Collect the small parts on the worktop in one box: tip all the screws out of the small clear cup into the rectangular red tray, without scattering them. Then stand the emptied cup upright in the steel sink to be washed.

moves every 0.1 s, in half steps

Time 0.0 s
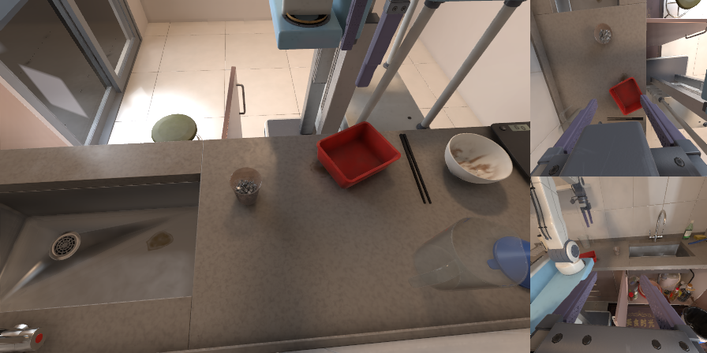C559 R453538482517540410402518489080e505478525 L535558334500600500492500600080e531479405

hold
R500502500 L500502500
R500510500e500510500 L500510500e500510500
R500522500e500522500 L500522500e500522500
R500536500e500536500 L500534500e500536500
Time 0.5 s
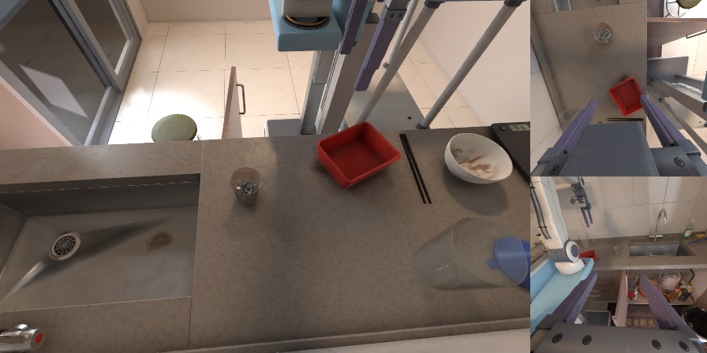C559 R453541482517540410402518489080e504479525 L535560334500600500492500600080e531481405

R500546500e500544500 L500544500e500544500
R500556500e496550501 L500556500e500550498
R500562500e494552501 L500562500e500552498
R500558500e496552501 L500560500e500552498
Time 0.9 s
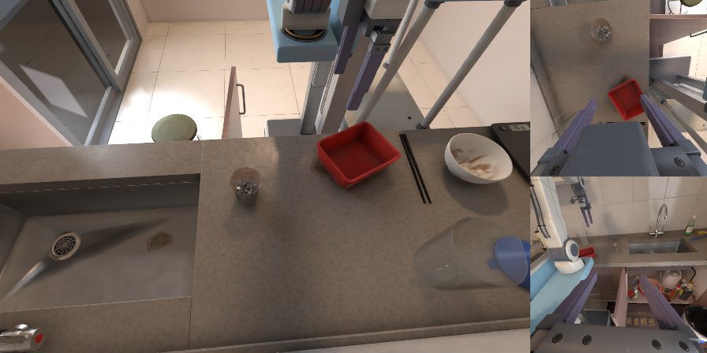C559 R453551482517540410402518489080e504488525 L535570333500600500492500600080e531489405

R500552500e500550500 L500552500e500550500
R500548500e500550500 L500550500e500550500
R500546500e502550500 L500548500e500550500
R500548500e502550500 L500550500e500550500
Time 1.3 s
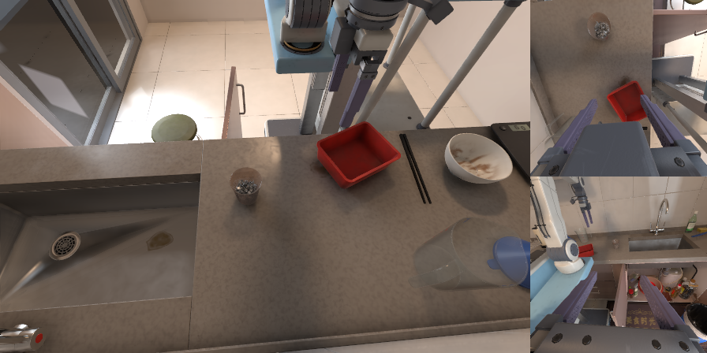C559 R453559482517540410402518489080e504497525 L535578333500600500492500600080e531498405

R500550500e500550500 L500550500e500550500
R500550500e500550500 L500548500e500550500
R500552500e500550500 L500550500e500550500
R500548502e502550500 L500548500e500550502
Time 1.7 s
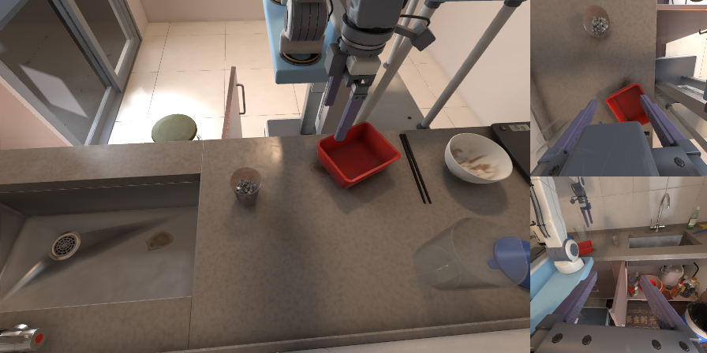C559 R453569482517540410402518489080e504506525 L535588333500600500492500600080e531507405

R500550502e500550500 L500550502e500550502
R500550500e500550500 L500550502e500550500
R500550500e500550500 L500550500e500550500
R500550500e502550500 L500548500e500550500
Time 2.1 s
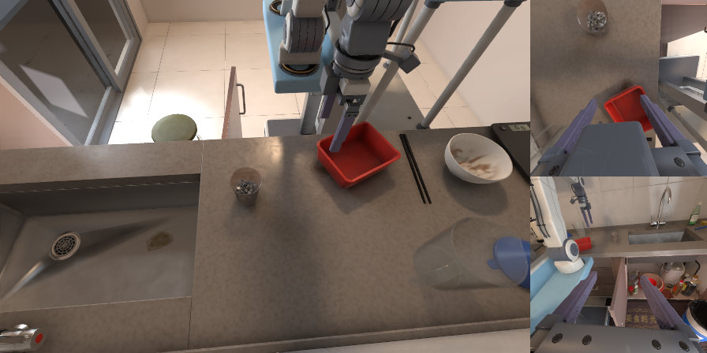C559 R453577482517540410402518489080e504515525 L535596334500600500492500600080e531516405

R500550500e502550500 L500550500e500550500
R500548500e502550500 L500550500e500550500
R500548500e502550500 L500550500e500550500
R500548500e502550500 L500548500e500550500
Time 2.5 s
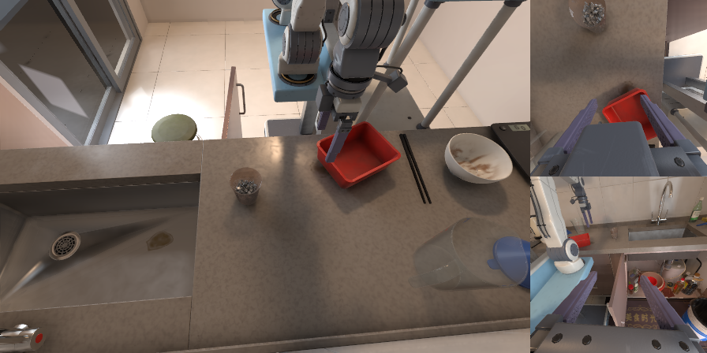C559 R453586482517540410402518489080e504523525 L535606333500600500492500600080e531525405

R500546500e502550500 L500546500e500550502
R500540500e506550499 L500538500e500550502
R500528500e506540499 L500528500e500540502
R500516500e504524499 L500516500e500524502
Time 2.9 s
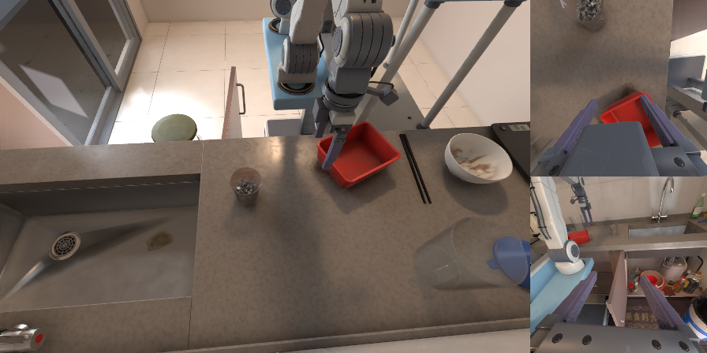C559 R453593482517540410402518489080e504532525 L535612334500600500492500600080e531533405

hold
hold
hold
L498500500500498502500
L494500501499494504500
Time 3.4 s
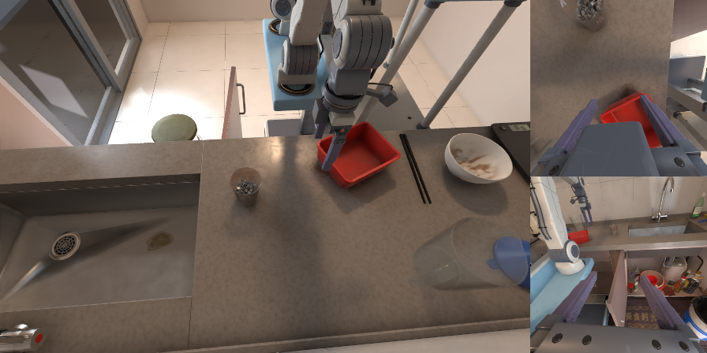C559 R453593482517540410402518489080e505533525 L535613334499600500491500600080e531534406

L488498503496486511500
L481496505495480515500
L469494507491474521500
L459492510490472525500
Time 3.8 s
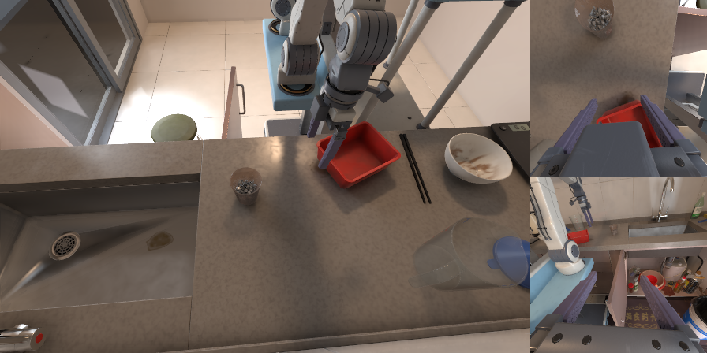C559 R453593482517540410402518489080e505533525 L531612334492600497481502598080e531534408

L451492512486470526500
L447492509486468528500
L444492507484468526500
L444494505484468528500
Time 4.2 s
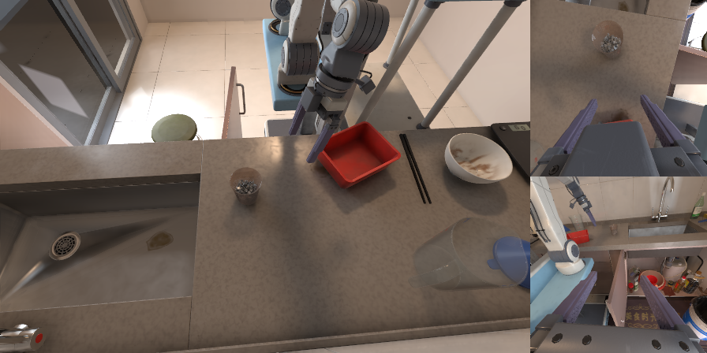C559 R453593482517540410402518489080e505533525 L521611336476596483460506591080e530532417

L443496501484470526500
L442498497484470526500
L442500491484468526500
L443502487486466526500
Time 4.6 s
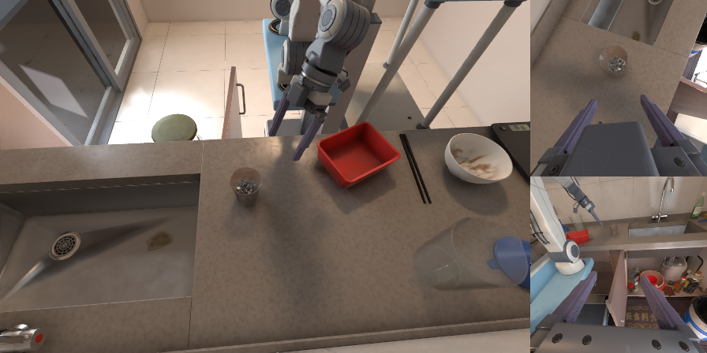C559 R453593482517540410402518489080e505533525 L511611335466588468442507581080e530531425

L446508480488466526500
L446514474489468523500
L452518470492472520500
L458520469495476515500
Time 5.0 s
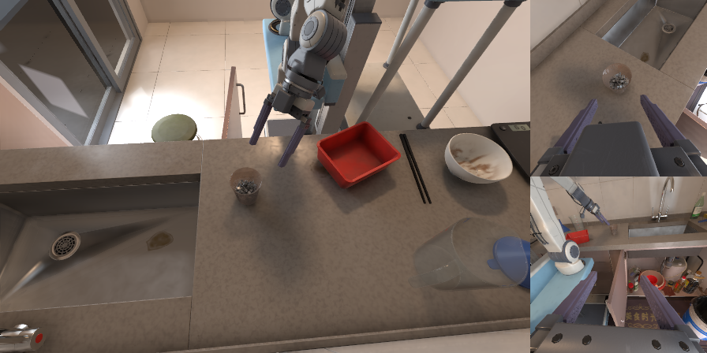C559 R453593482517540410402518489080e505533525 L502613330462581456427502568080e529531426

L467518475498482511500
L477514481497488507500
L487508489
hold
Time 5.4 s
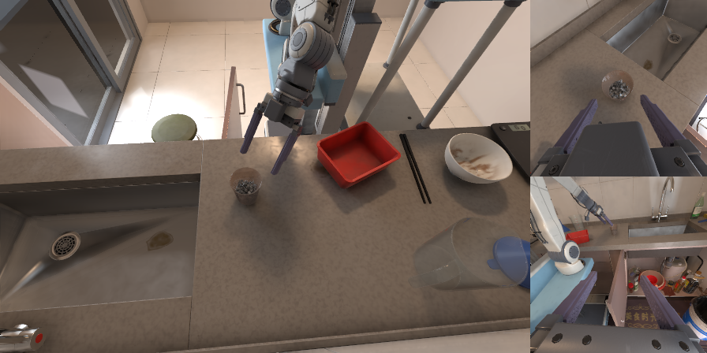C559 R453593482517540410402518489080e505533525 L498615327462579452422500563080e529531423

hold
hold
L496510493
L490522486
L481542474
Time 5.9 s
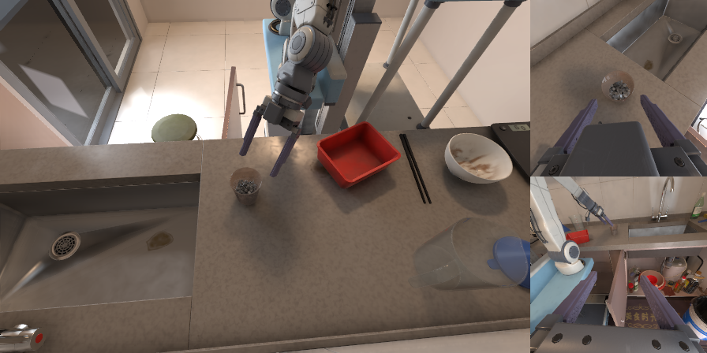C559 R453593482517540410402518489080e505533525 L497617326462579452422500563080e528532421

L473556465
L470562460
L470560462
L476552469
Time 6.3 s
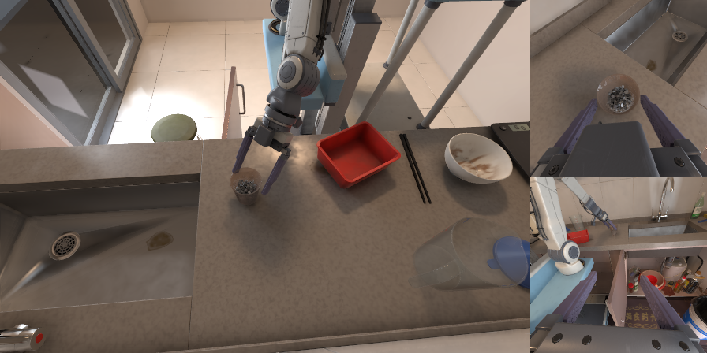C559 R453593482517540410402518489080e505533525 L492627320462579452422500563080e526534409

L481542474
L486528483
L491516490500500500460
L495508495500500500460
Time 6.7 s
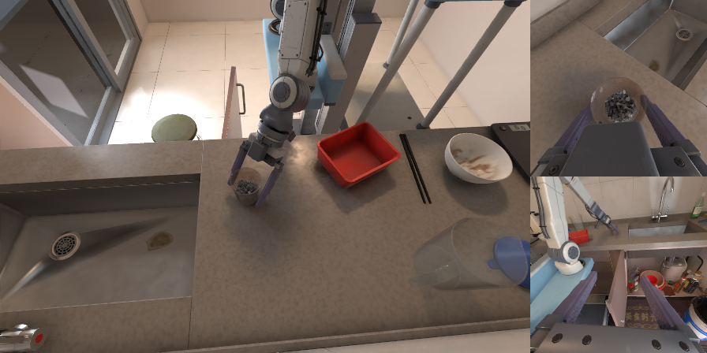C559 R453593482517540410402518489080e505533525 L489633316462579452422500563080e524536402

L497504497500500500460
L498502499500500500490
L500502498500500500490
L500502498500500502490
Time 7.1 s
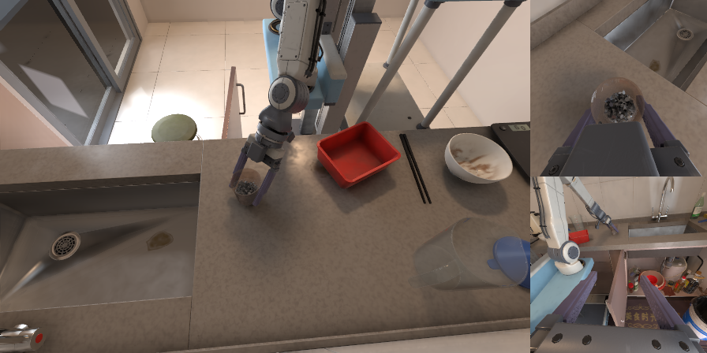C559 R453593482517540410402518489080e505533525 L489633316462579452422501563065e524536402

L500502500500500502490
hold
hold
hold
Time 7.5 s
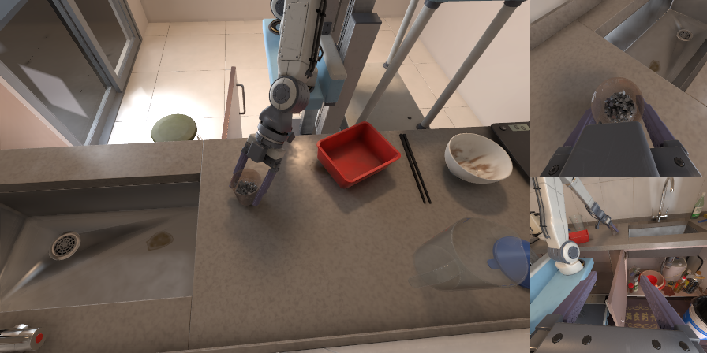C559 R453593482517540410402518489080e505533525 L489633316461579452422500563064e524536402

L500496500
L502486500
L508462500
L518436500
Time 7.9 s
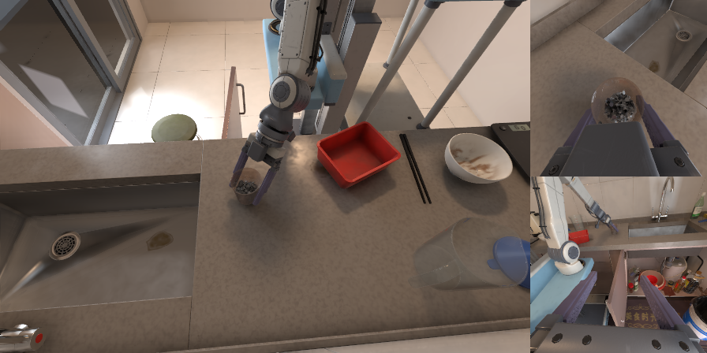C559 R453593482517540410402518489080e505533525 L489631316461579452422500563064e525536403

L544420502500496500500
L568416502501494498500
L594426506503492497500
L610440511503494495500
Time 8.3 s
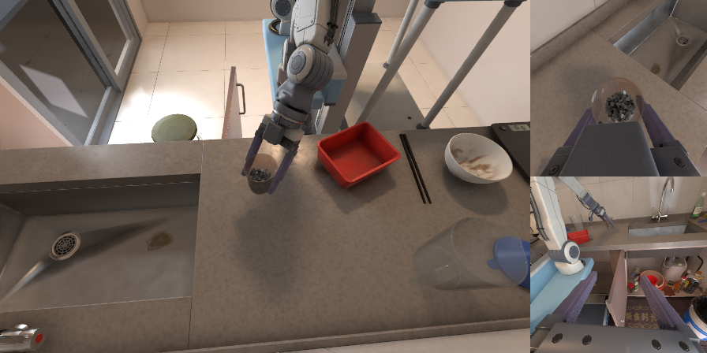C559 R453593482517540410402518489080e505533525 L500617316463579452420500561064e528533412

L620460519506494492500
L625472524508494490500
L626484530511494487500
L626490536515494484500
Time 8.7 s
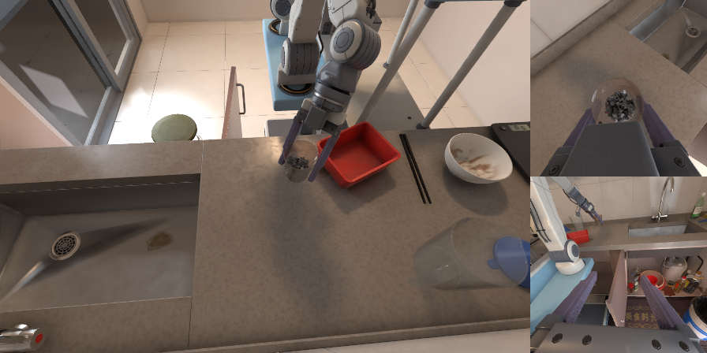C559 R453593482517540410402518489080e504533525 L521611320469583454418501558064e531532417

L619496542519494483500
L609500544518496481500
L585502537517496484500
L558502527511498487500
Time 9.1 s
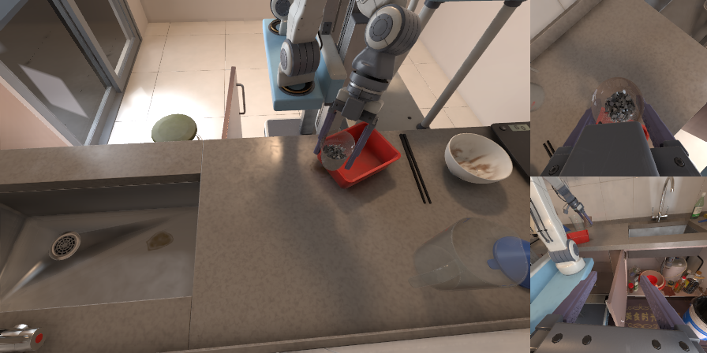C559 R453593482517540410402518489080e504533525 L541611327479590463417504556064e533532418

L530500515
L514500507503500497500
hold
L500500500
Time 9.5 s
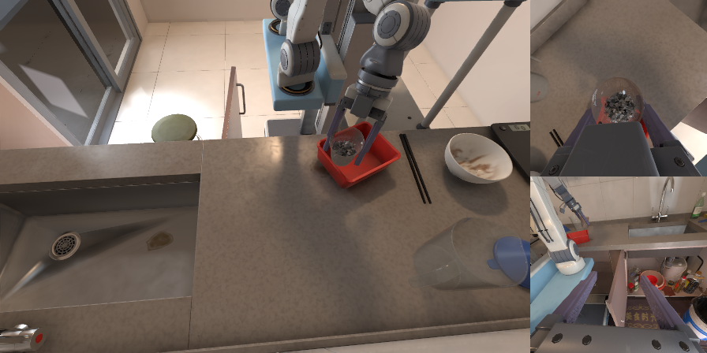C559 R453593482517540410402518489080e505533525 L545611329482592466417505555064e533532418

hold
hold
hold
L512500507503500497500
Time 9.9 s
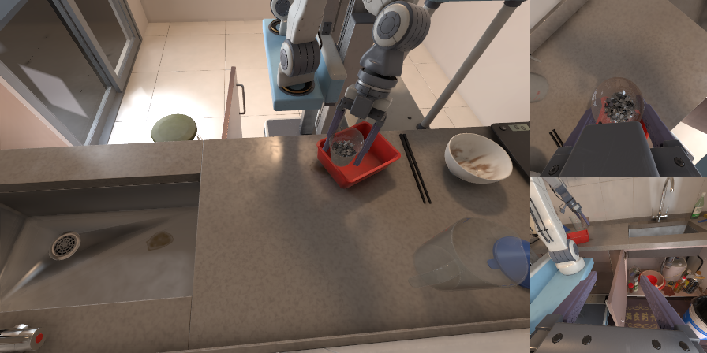C559 R453593482517540410402518489080e505533525 L545611329482592466417505555063e533532418

L529500518506498492500
L556502536515496486500
L576502554524494478500
L588504568531492474500
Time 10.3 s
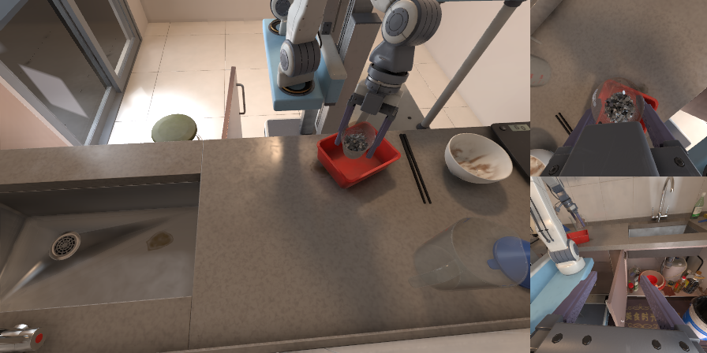C559 R453593482517540410402518489080e505533525 L555612336492597475416507554064e533532418

L587504574534492471500
L582504575534492469500
L573502575536494469500
L565502575536496469500
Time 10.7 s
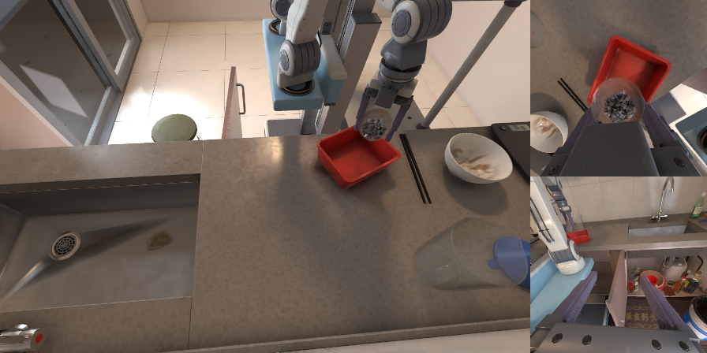C559 R453593482517540410402518489080e505533525 L567613348508599493415511552064e534532418

L559500574538496470500
L549500567536498471500
L540500554536502471500
L524502531536506471500
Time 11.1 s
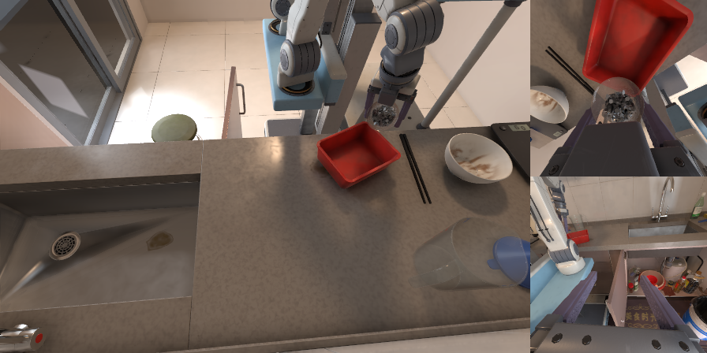C559 R453593482517540410402518489080e505533525 L577613361528594518417514554064e534532416

L513502513536508471500
L506502499534510469500
L503502495534512469500
L501502494534512469500
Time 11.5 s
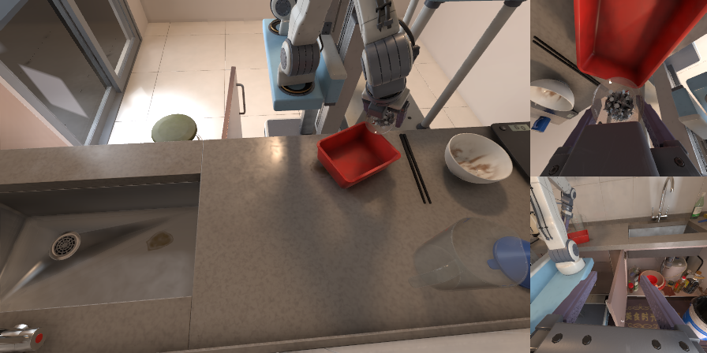C559 R453593482517540410402518489080e505533525 L578613361546582534424516563064e534534407

L500502492534510469500
L498502492530510470500
L498502492528508471500
L496502493527508473500
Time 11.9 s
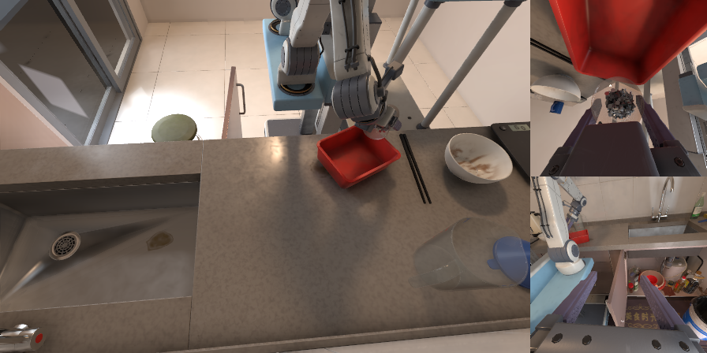C559 R453593482517540410402518489080e505533525 L578614360560567544430517569064e533538397

L496502493525506474500
L496500493523506476500
L496498493520506479500
L494496493520504479500
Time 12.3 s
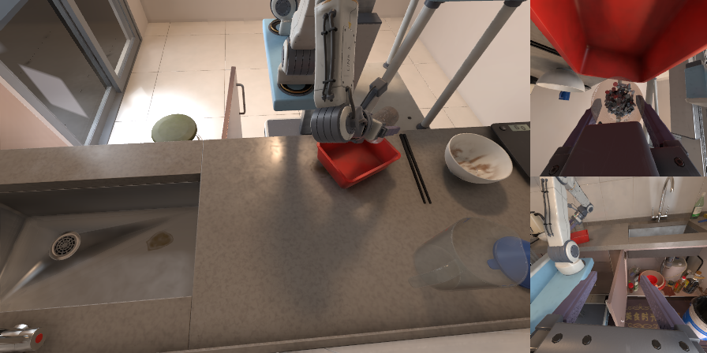C559 R453593482517540410402518489080e505533525 L577614358572548550436517575064e531542388

L494492493520504479500
L494490493520504479500
L494490493518504479500
L494490493518504479500
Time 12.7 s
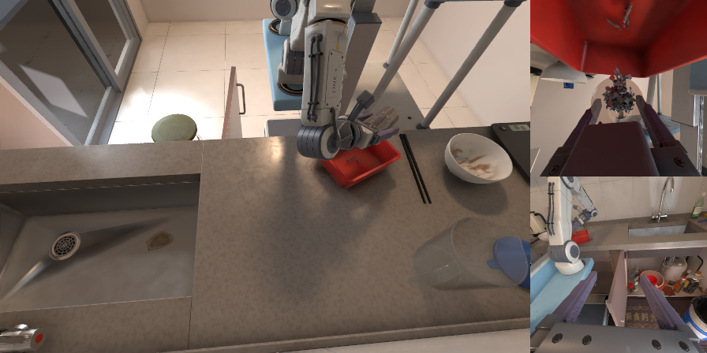C559 R453593482517540410402518489080e505533525 L576613357578532553440516578064e528546381

L492490494517504477500
L492490494517504477500
L492490492517502477500
L492492492518502479500
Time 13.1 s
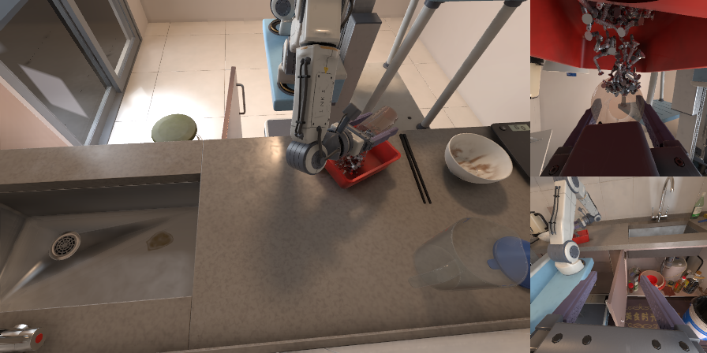C559 R453593482517540410402518489080e505533525 L575611356582515555443515581063e526550376

L492494492516502482500
L495494495513502485500
L497496497510500489500
hold
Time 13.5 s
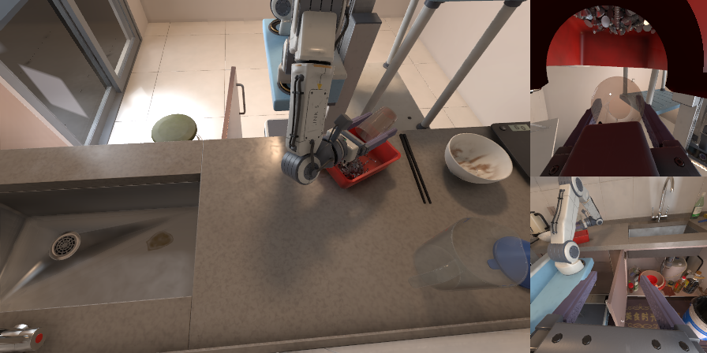C559 R453593482517540410402518489080e505533525 L574610355584504555445514583063e525555371

L498500500503500497500
hold
hold
hold
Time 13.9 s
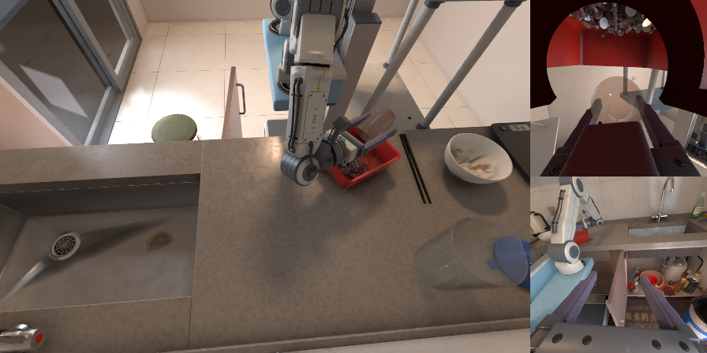C559 R453593482517540410402518489080e505533525 L574610355584503554446514583063e524555371

hold
hold
hold
L495498495497500505500
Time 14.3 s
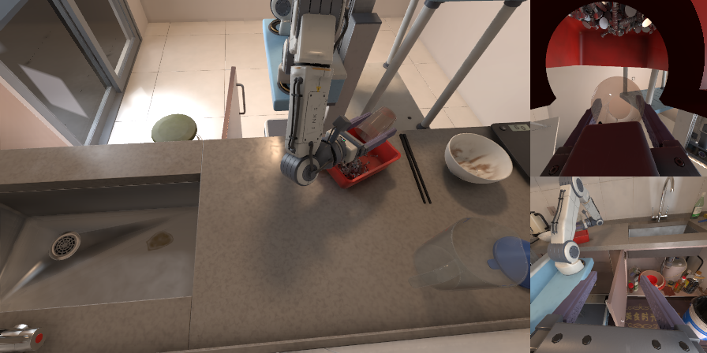C559 R453593482517540410402518489080e505533525 L574610355584503554446513583063e525555371

L487494489492500510500
L472488476484500518500
L459484467479500525500
L443482458474500531500
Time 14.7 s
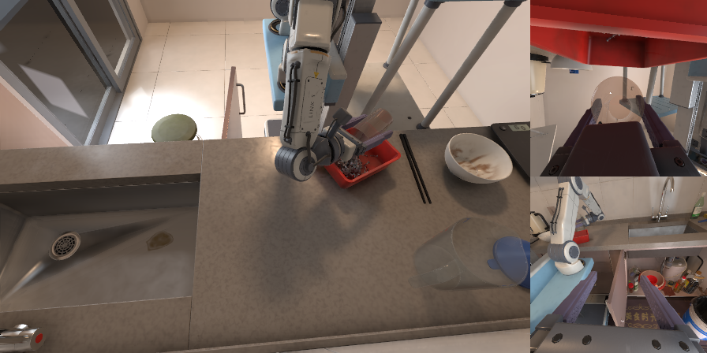C559 R453593482517540410402518489080e505533525 L568608350583518554444515581063e523553374

L432482456473500533500
L423484454471500536500
L417486454471500536500
L411490455471500536500
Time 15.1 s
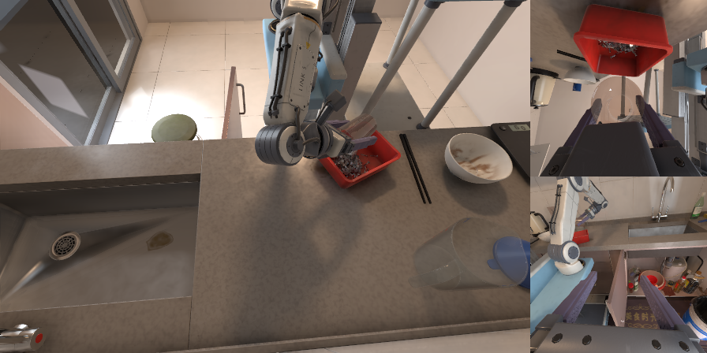C559 R453593482517540410402518489080e505533525 L555605342576544548441517579063e520549378

L403490455471500536500
L397492457472500537500
L393494456472500537500
L389496456471498536500
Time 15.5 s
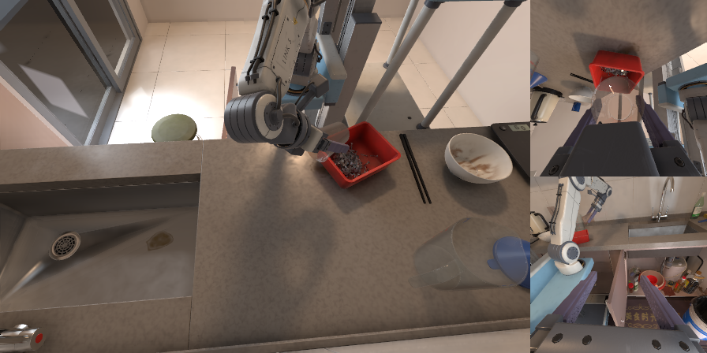C559 R453593482517540410402518489080e505533525 L536604334563567538437516576063e516549379

L385498455471498536500
L379500457471498536500
L375502458471500536500
L371504459471500536500
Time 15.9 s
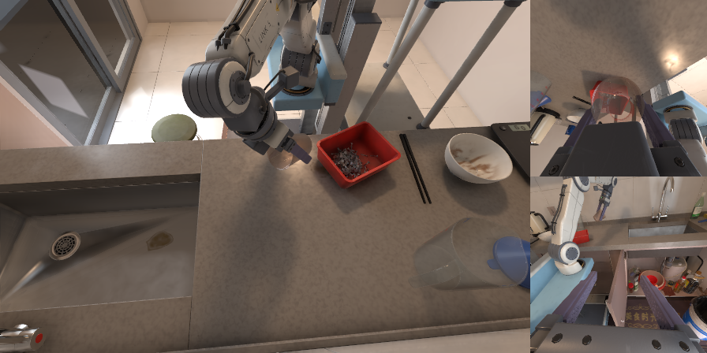C559 R453593482517540410402518489080e505533525 L515604326547585525433516573063e511550379

L371506459472500537500
L369508457472500537500
L365508458472500537500
L363512459471500536500
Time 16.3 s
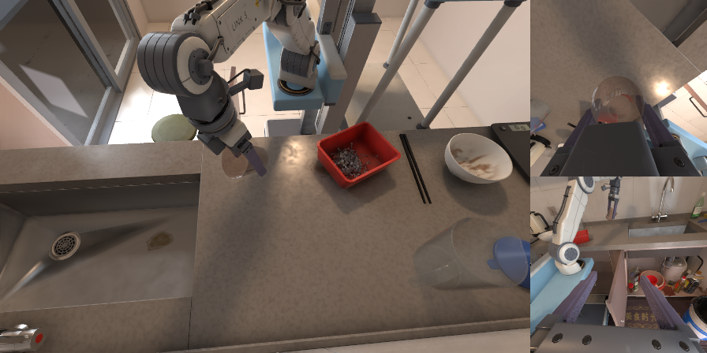C559 R453593482517540410402518489080e505533525 L491605319527596510430513570063e506552379

L363512461469500536500
L365514460469500536500
L365516460470500538500
L365520460472500537500
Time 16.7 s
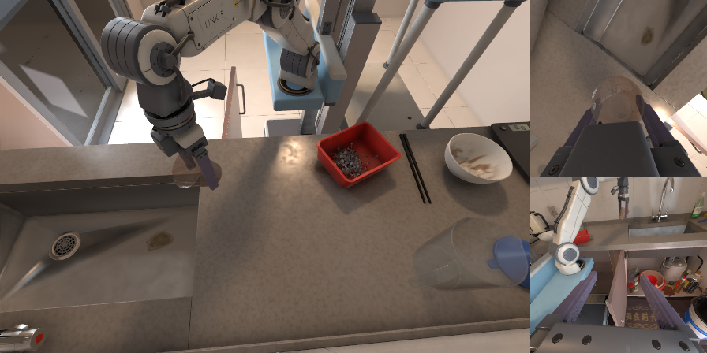C559 R453593482517540410402518489080e505533525 L467607312505600492428509568063e501554380

L367522460472500537500
L369524461472500537500
L374526462470500538500
L378530463470500538500
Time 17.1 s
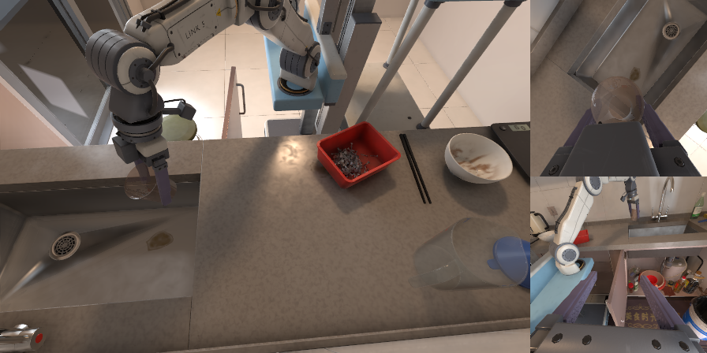C559 R453593482517540410402518489080e505533525 L447611306486596477426505567063e497555381

L385534464469500536500
L390542462471500536500
L398552460474500531500
L416574458484500520500
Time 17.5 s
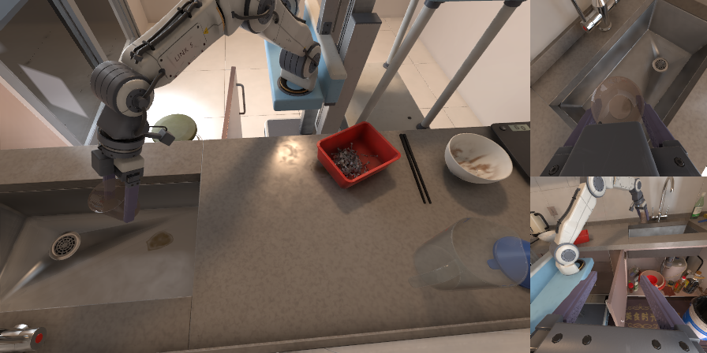C559 R453593482517540410402518489080e505533525 L424619298465585460426501567063e493557382

L436596458492500510500
L454616462
L467624465
L475628471
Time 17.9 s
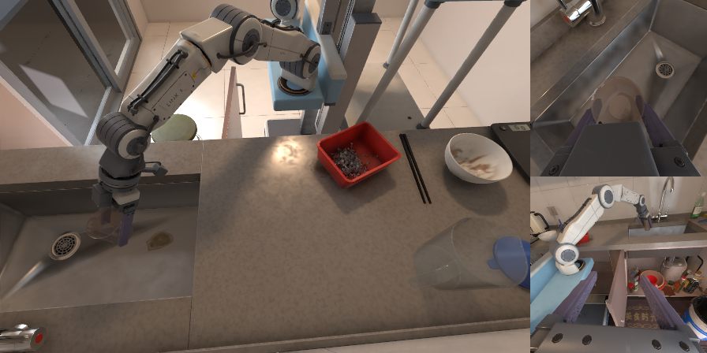C559 R453593482517540410402518489080e505533525 L416639292463583459426500567063e486569375

L479630474
L483630479
L486630483
L489624488
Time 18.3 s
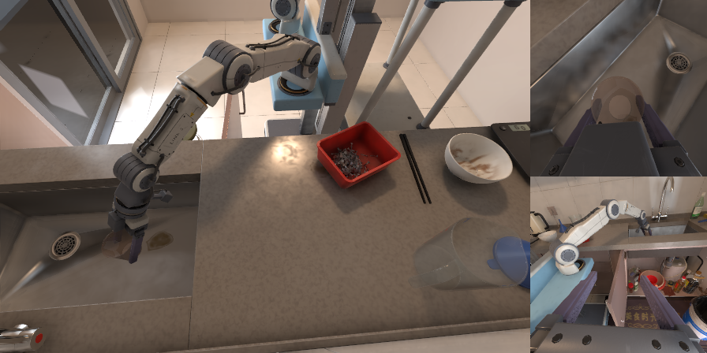C559 R453593482517540410402518489080e505533525 L413659288463583459426500567063e481584369

L492616492
L497596495
L497576497
L500554498
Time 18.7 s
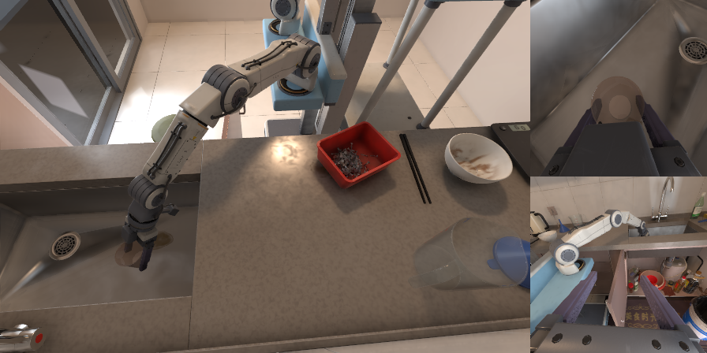C559 R453593482517540410402518489080e505533525 L412679287463583459426500567063e478596366

L500540500
L500526500
L500518500
hold
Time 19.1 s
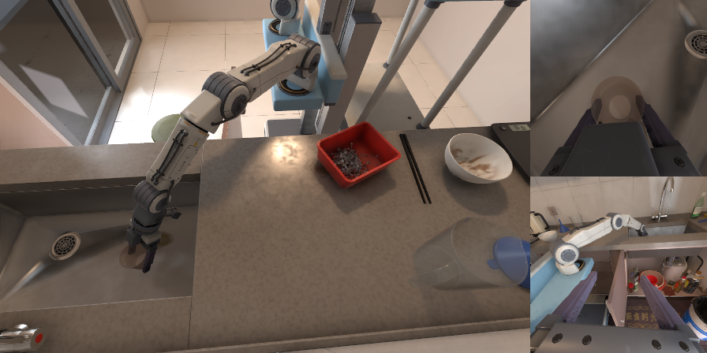C559 R453593482517540410402518489080e505533525 L412683287463583459426500567063e478600365

hold
hold
L500506500
L500510500
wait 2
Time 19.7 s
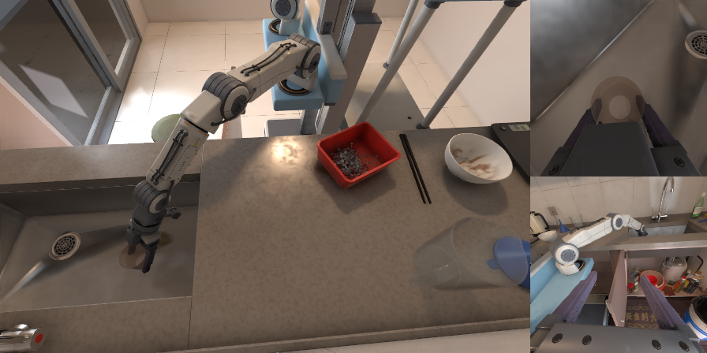C559 R453593482517540410402518489080e505533525 L412683287463583458426500567063e478601365

L502510501500500500517
hold
hold
hold
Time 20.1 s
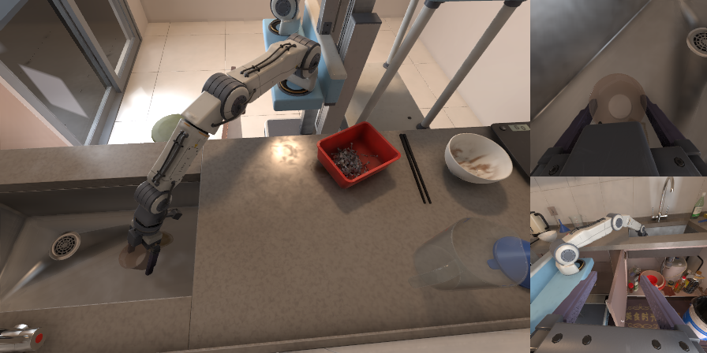C559 R453593482517540410402518489080e505533525 L412685287463583458425500567080e478601365

L500496500
L503490503
L506478509
L514456517
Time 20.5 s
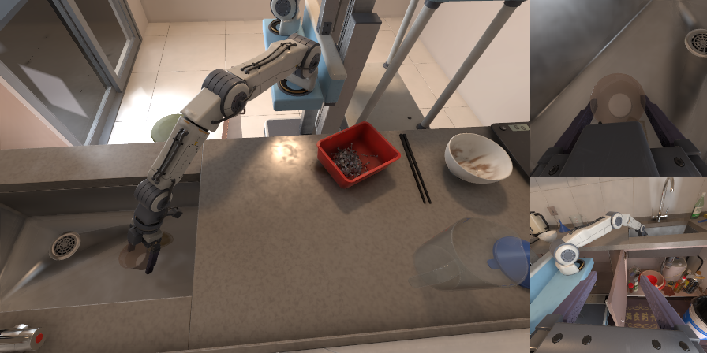C559 R453593482517540410402518489080e505533525 L413683288463583458426500567080e478599366

L520432522
L522406525
L522388524
L519376520
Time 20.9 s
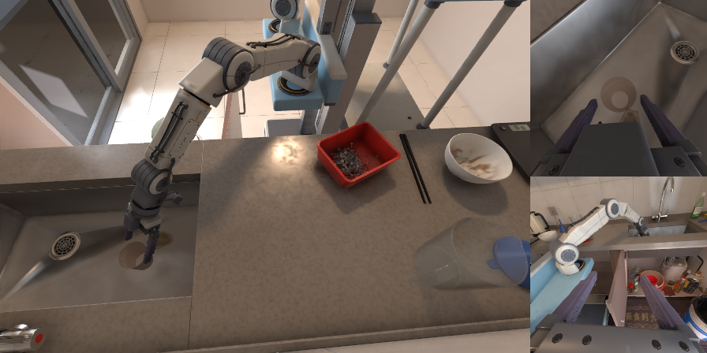C559 R453593482517540410402518489080e504533525 L417666292463583458426500567080e481582369

L514372515
L511370510
L508370508
L508370508
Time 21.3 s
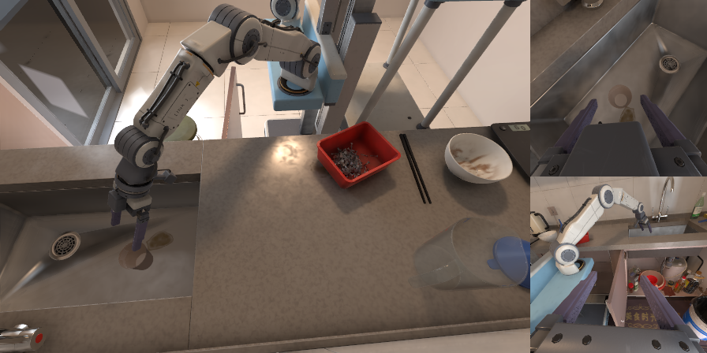C559 R453593482517540410402518489080e504533525 L418643294463583458425500567080e486569375

L506372509
L506384509
L508400508
L508428508
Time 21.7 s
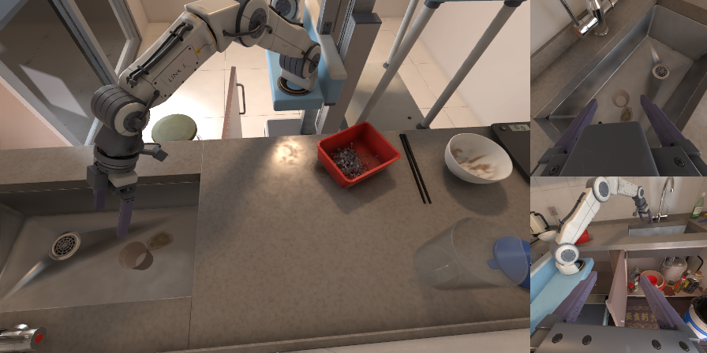C559 R453593482517540410402518489080e504533525 L420623296463583458426500567080e489562379

L506452507
L503476503
hold
hold
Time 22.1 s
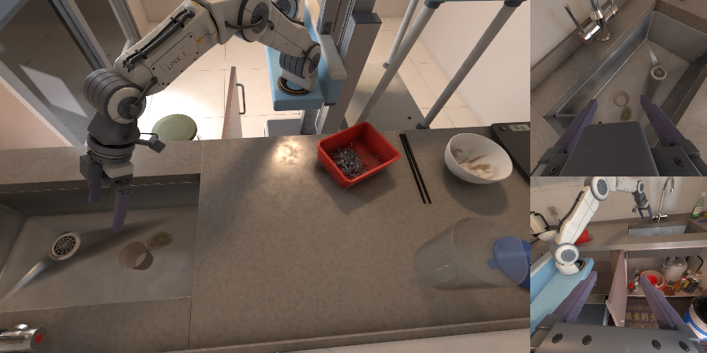C559 R453593482517540410402518489080e505533525 L420618296463583458426500567080e490560380

hold
hold
hold
hold
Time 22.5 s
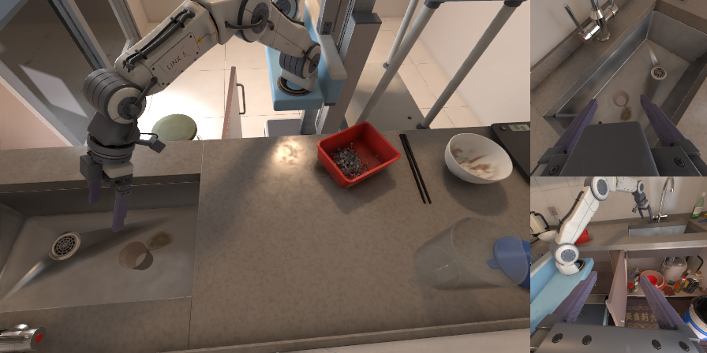C559 R453593482517540410402518489080e505533525 L420618296463583458426500567080e490560380

hold
hold
hold
hold
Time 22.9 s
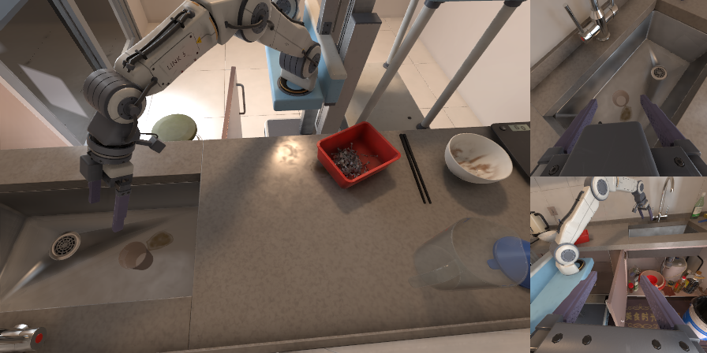C559 R453593482517540410402518489080e505533525 L420618296463583458426500567080e490560380

done
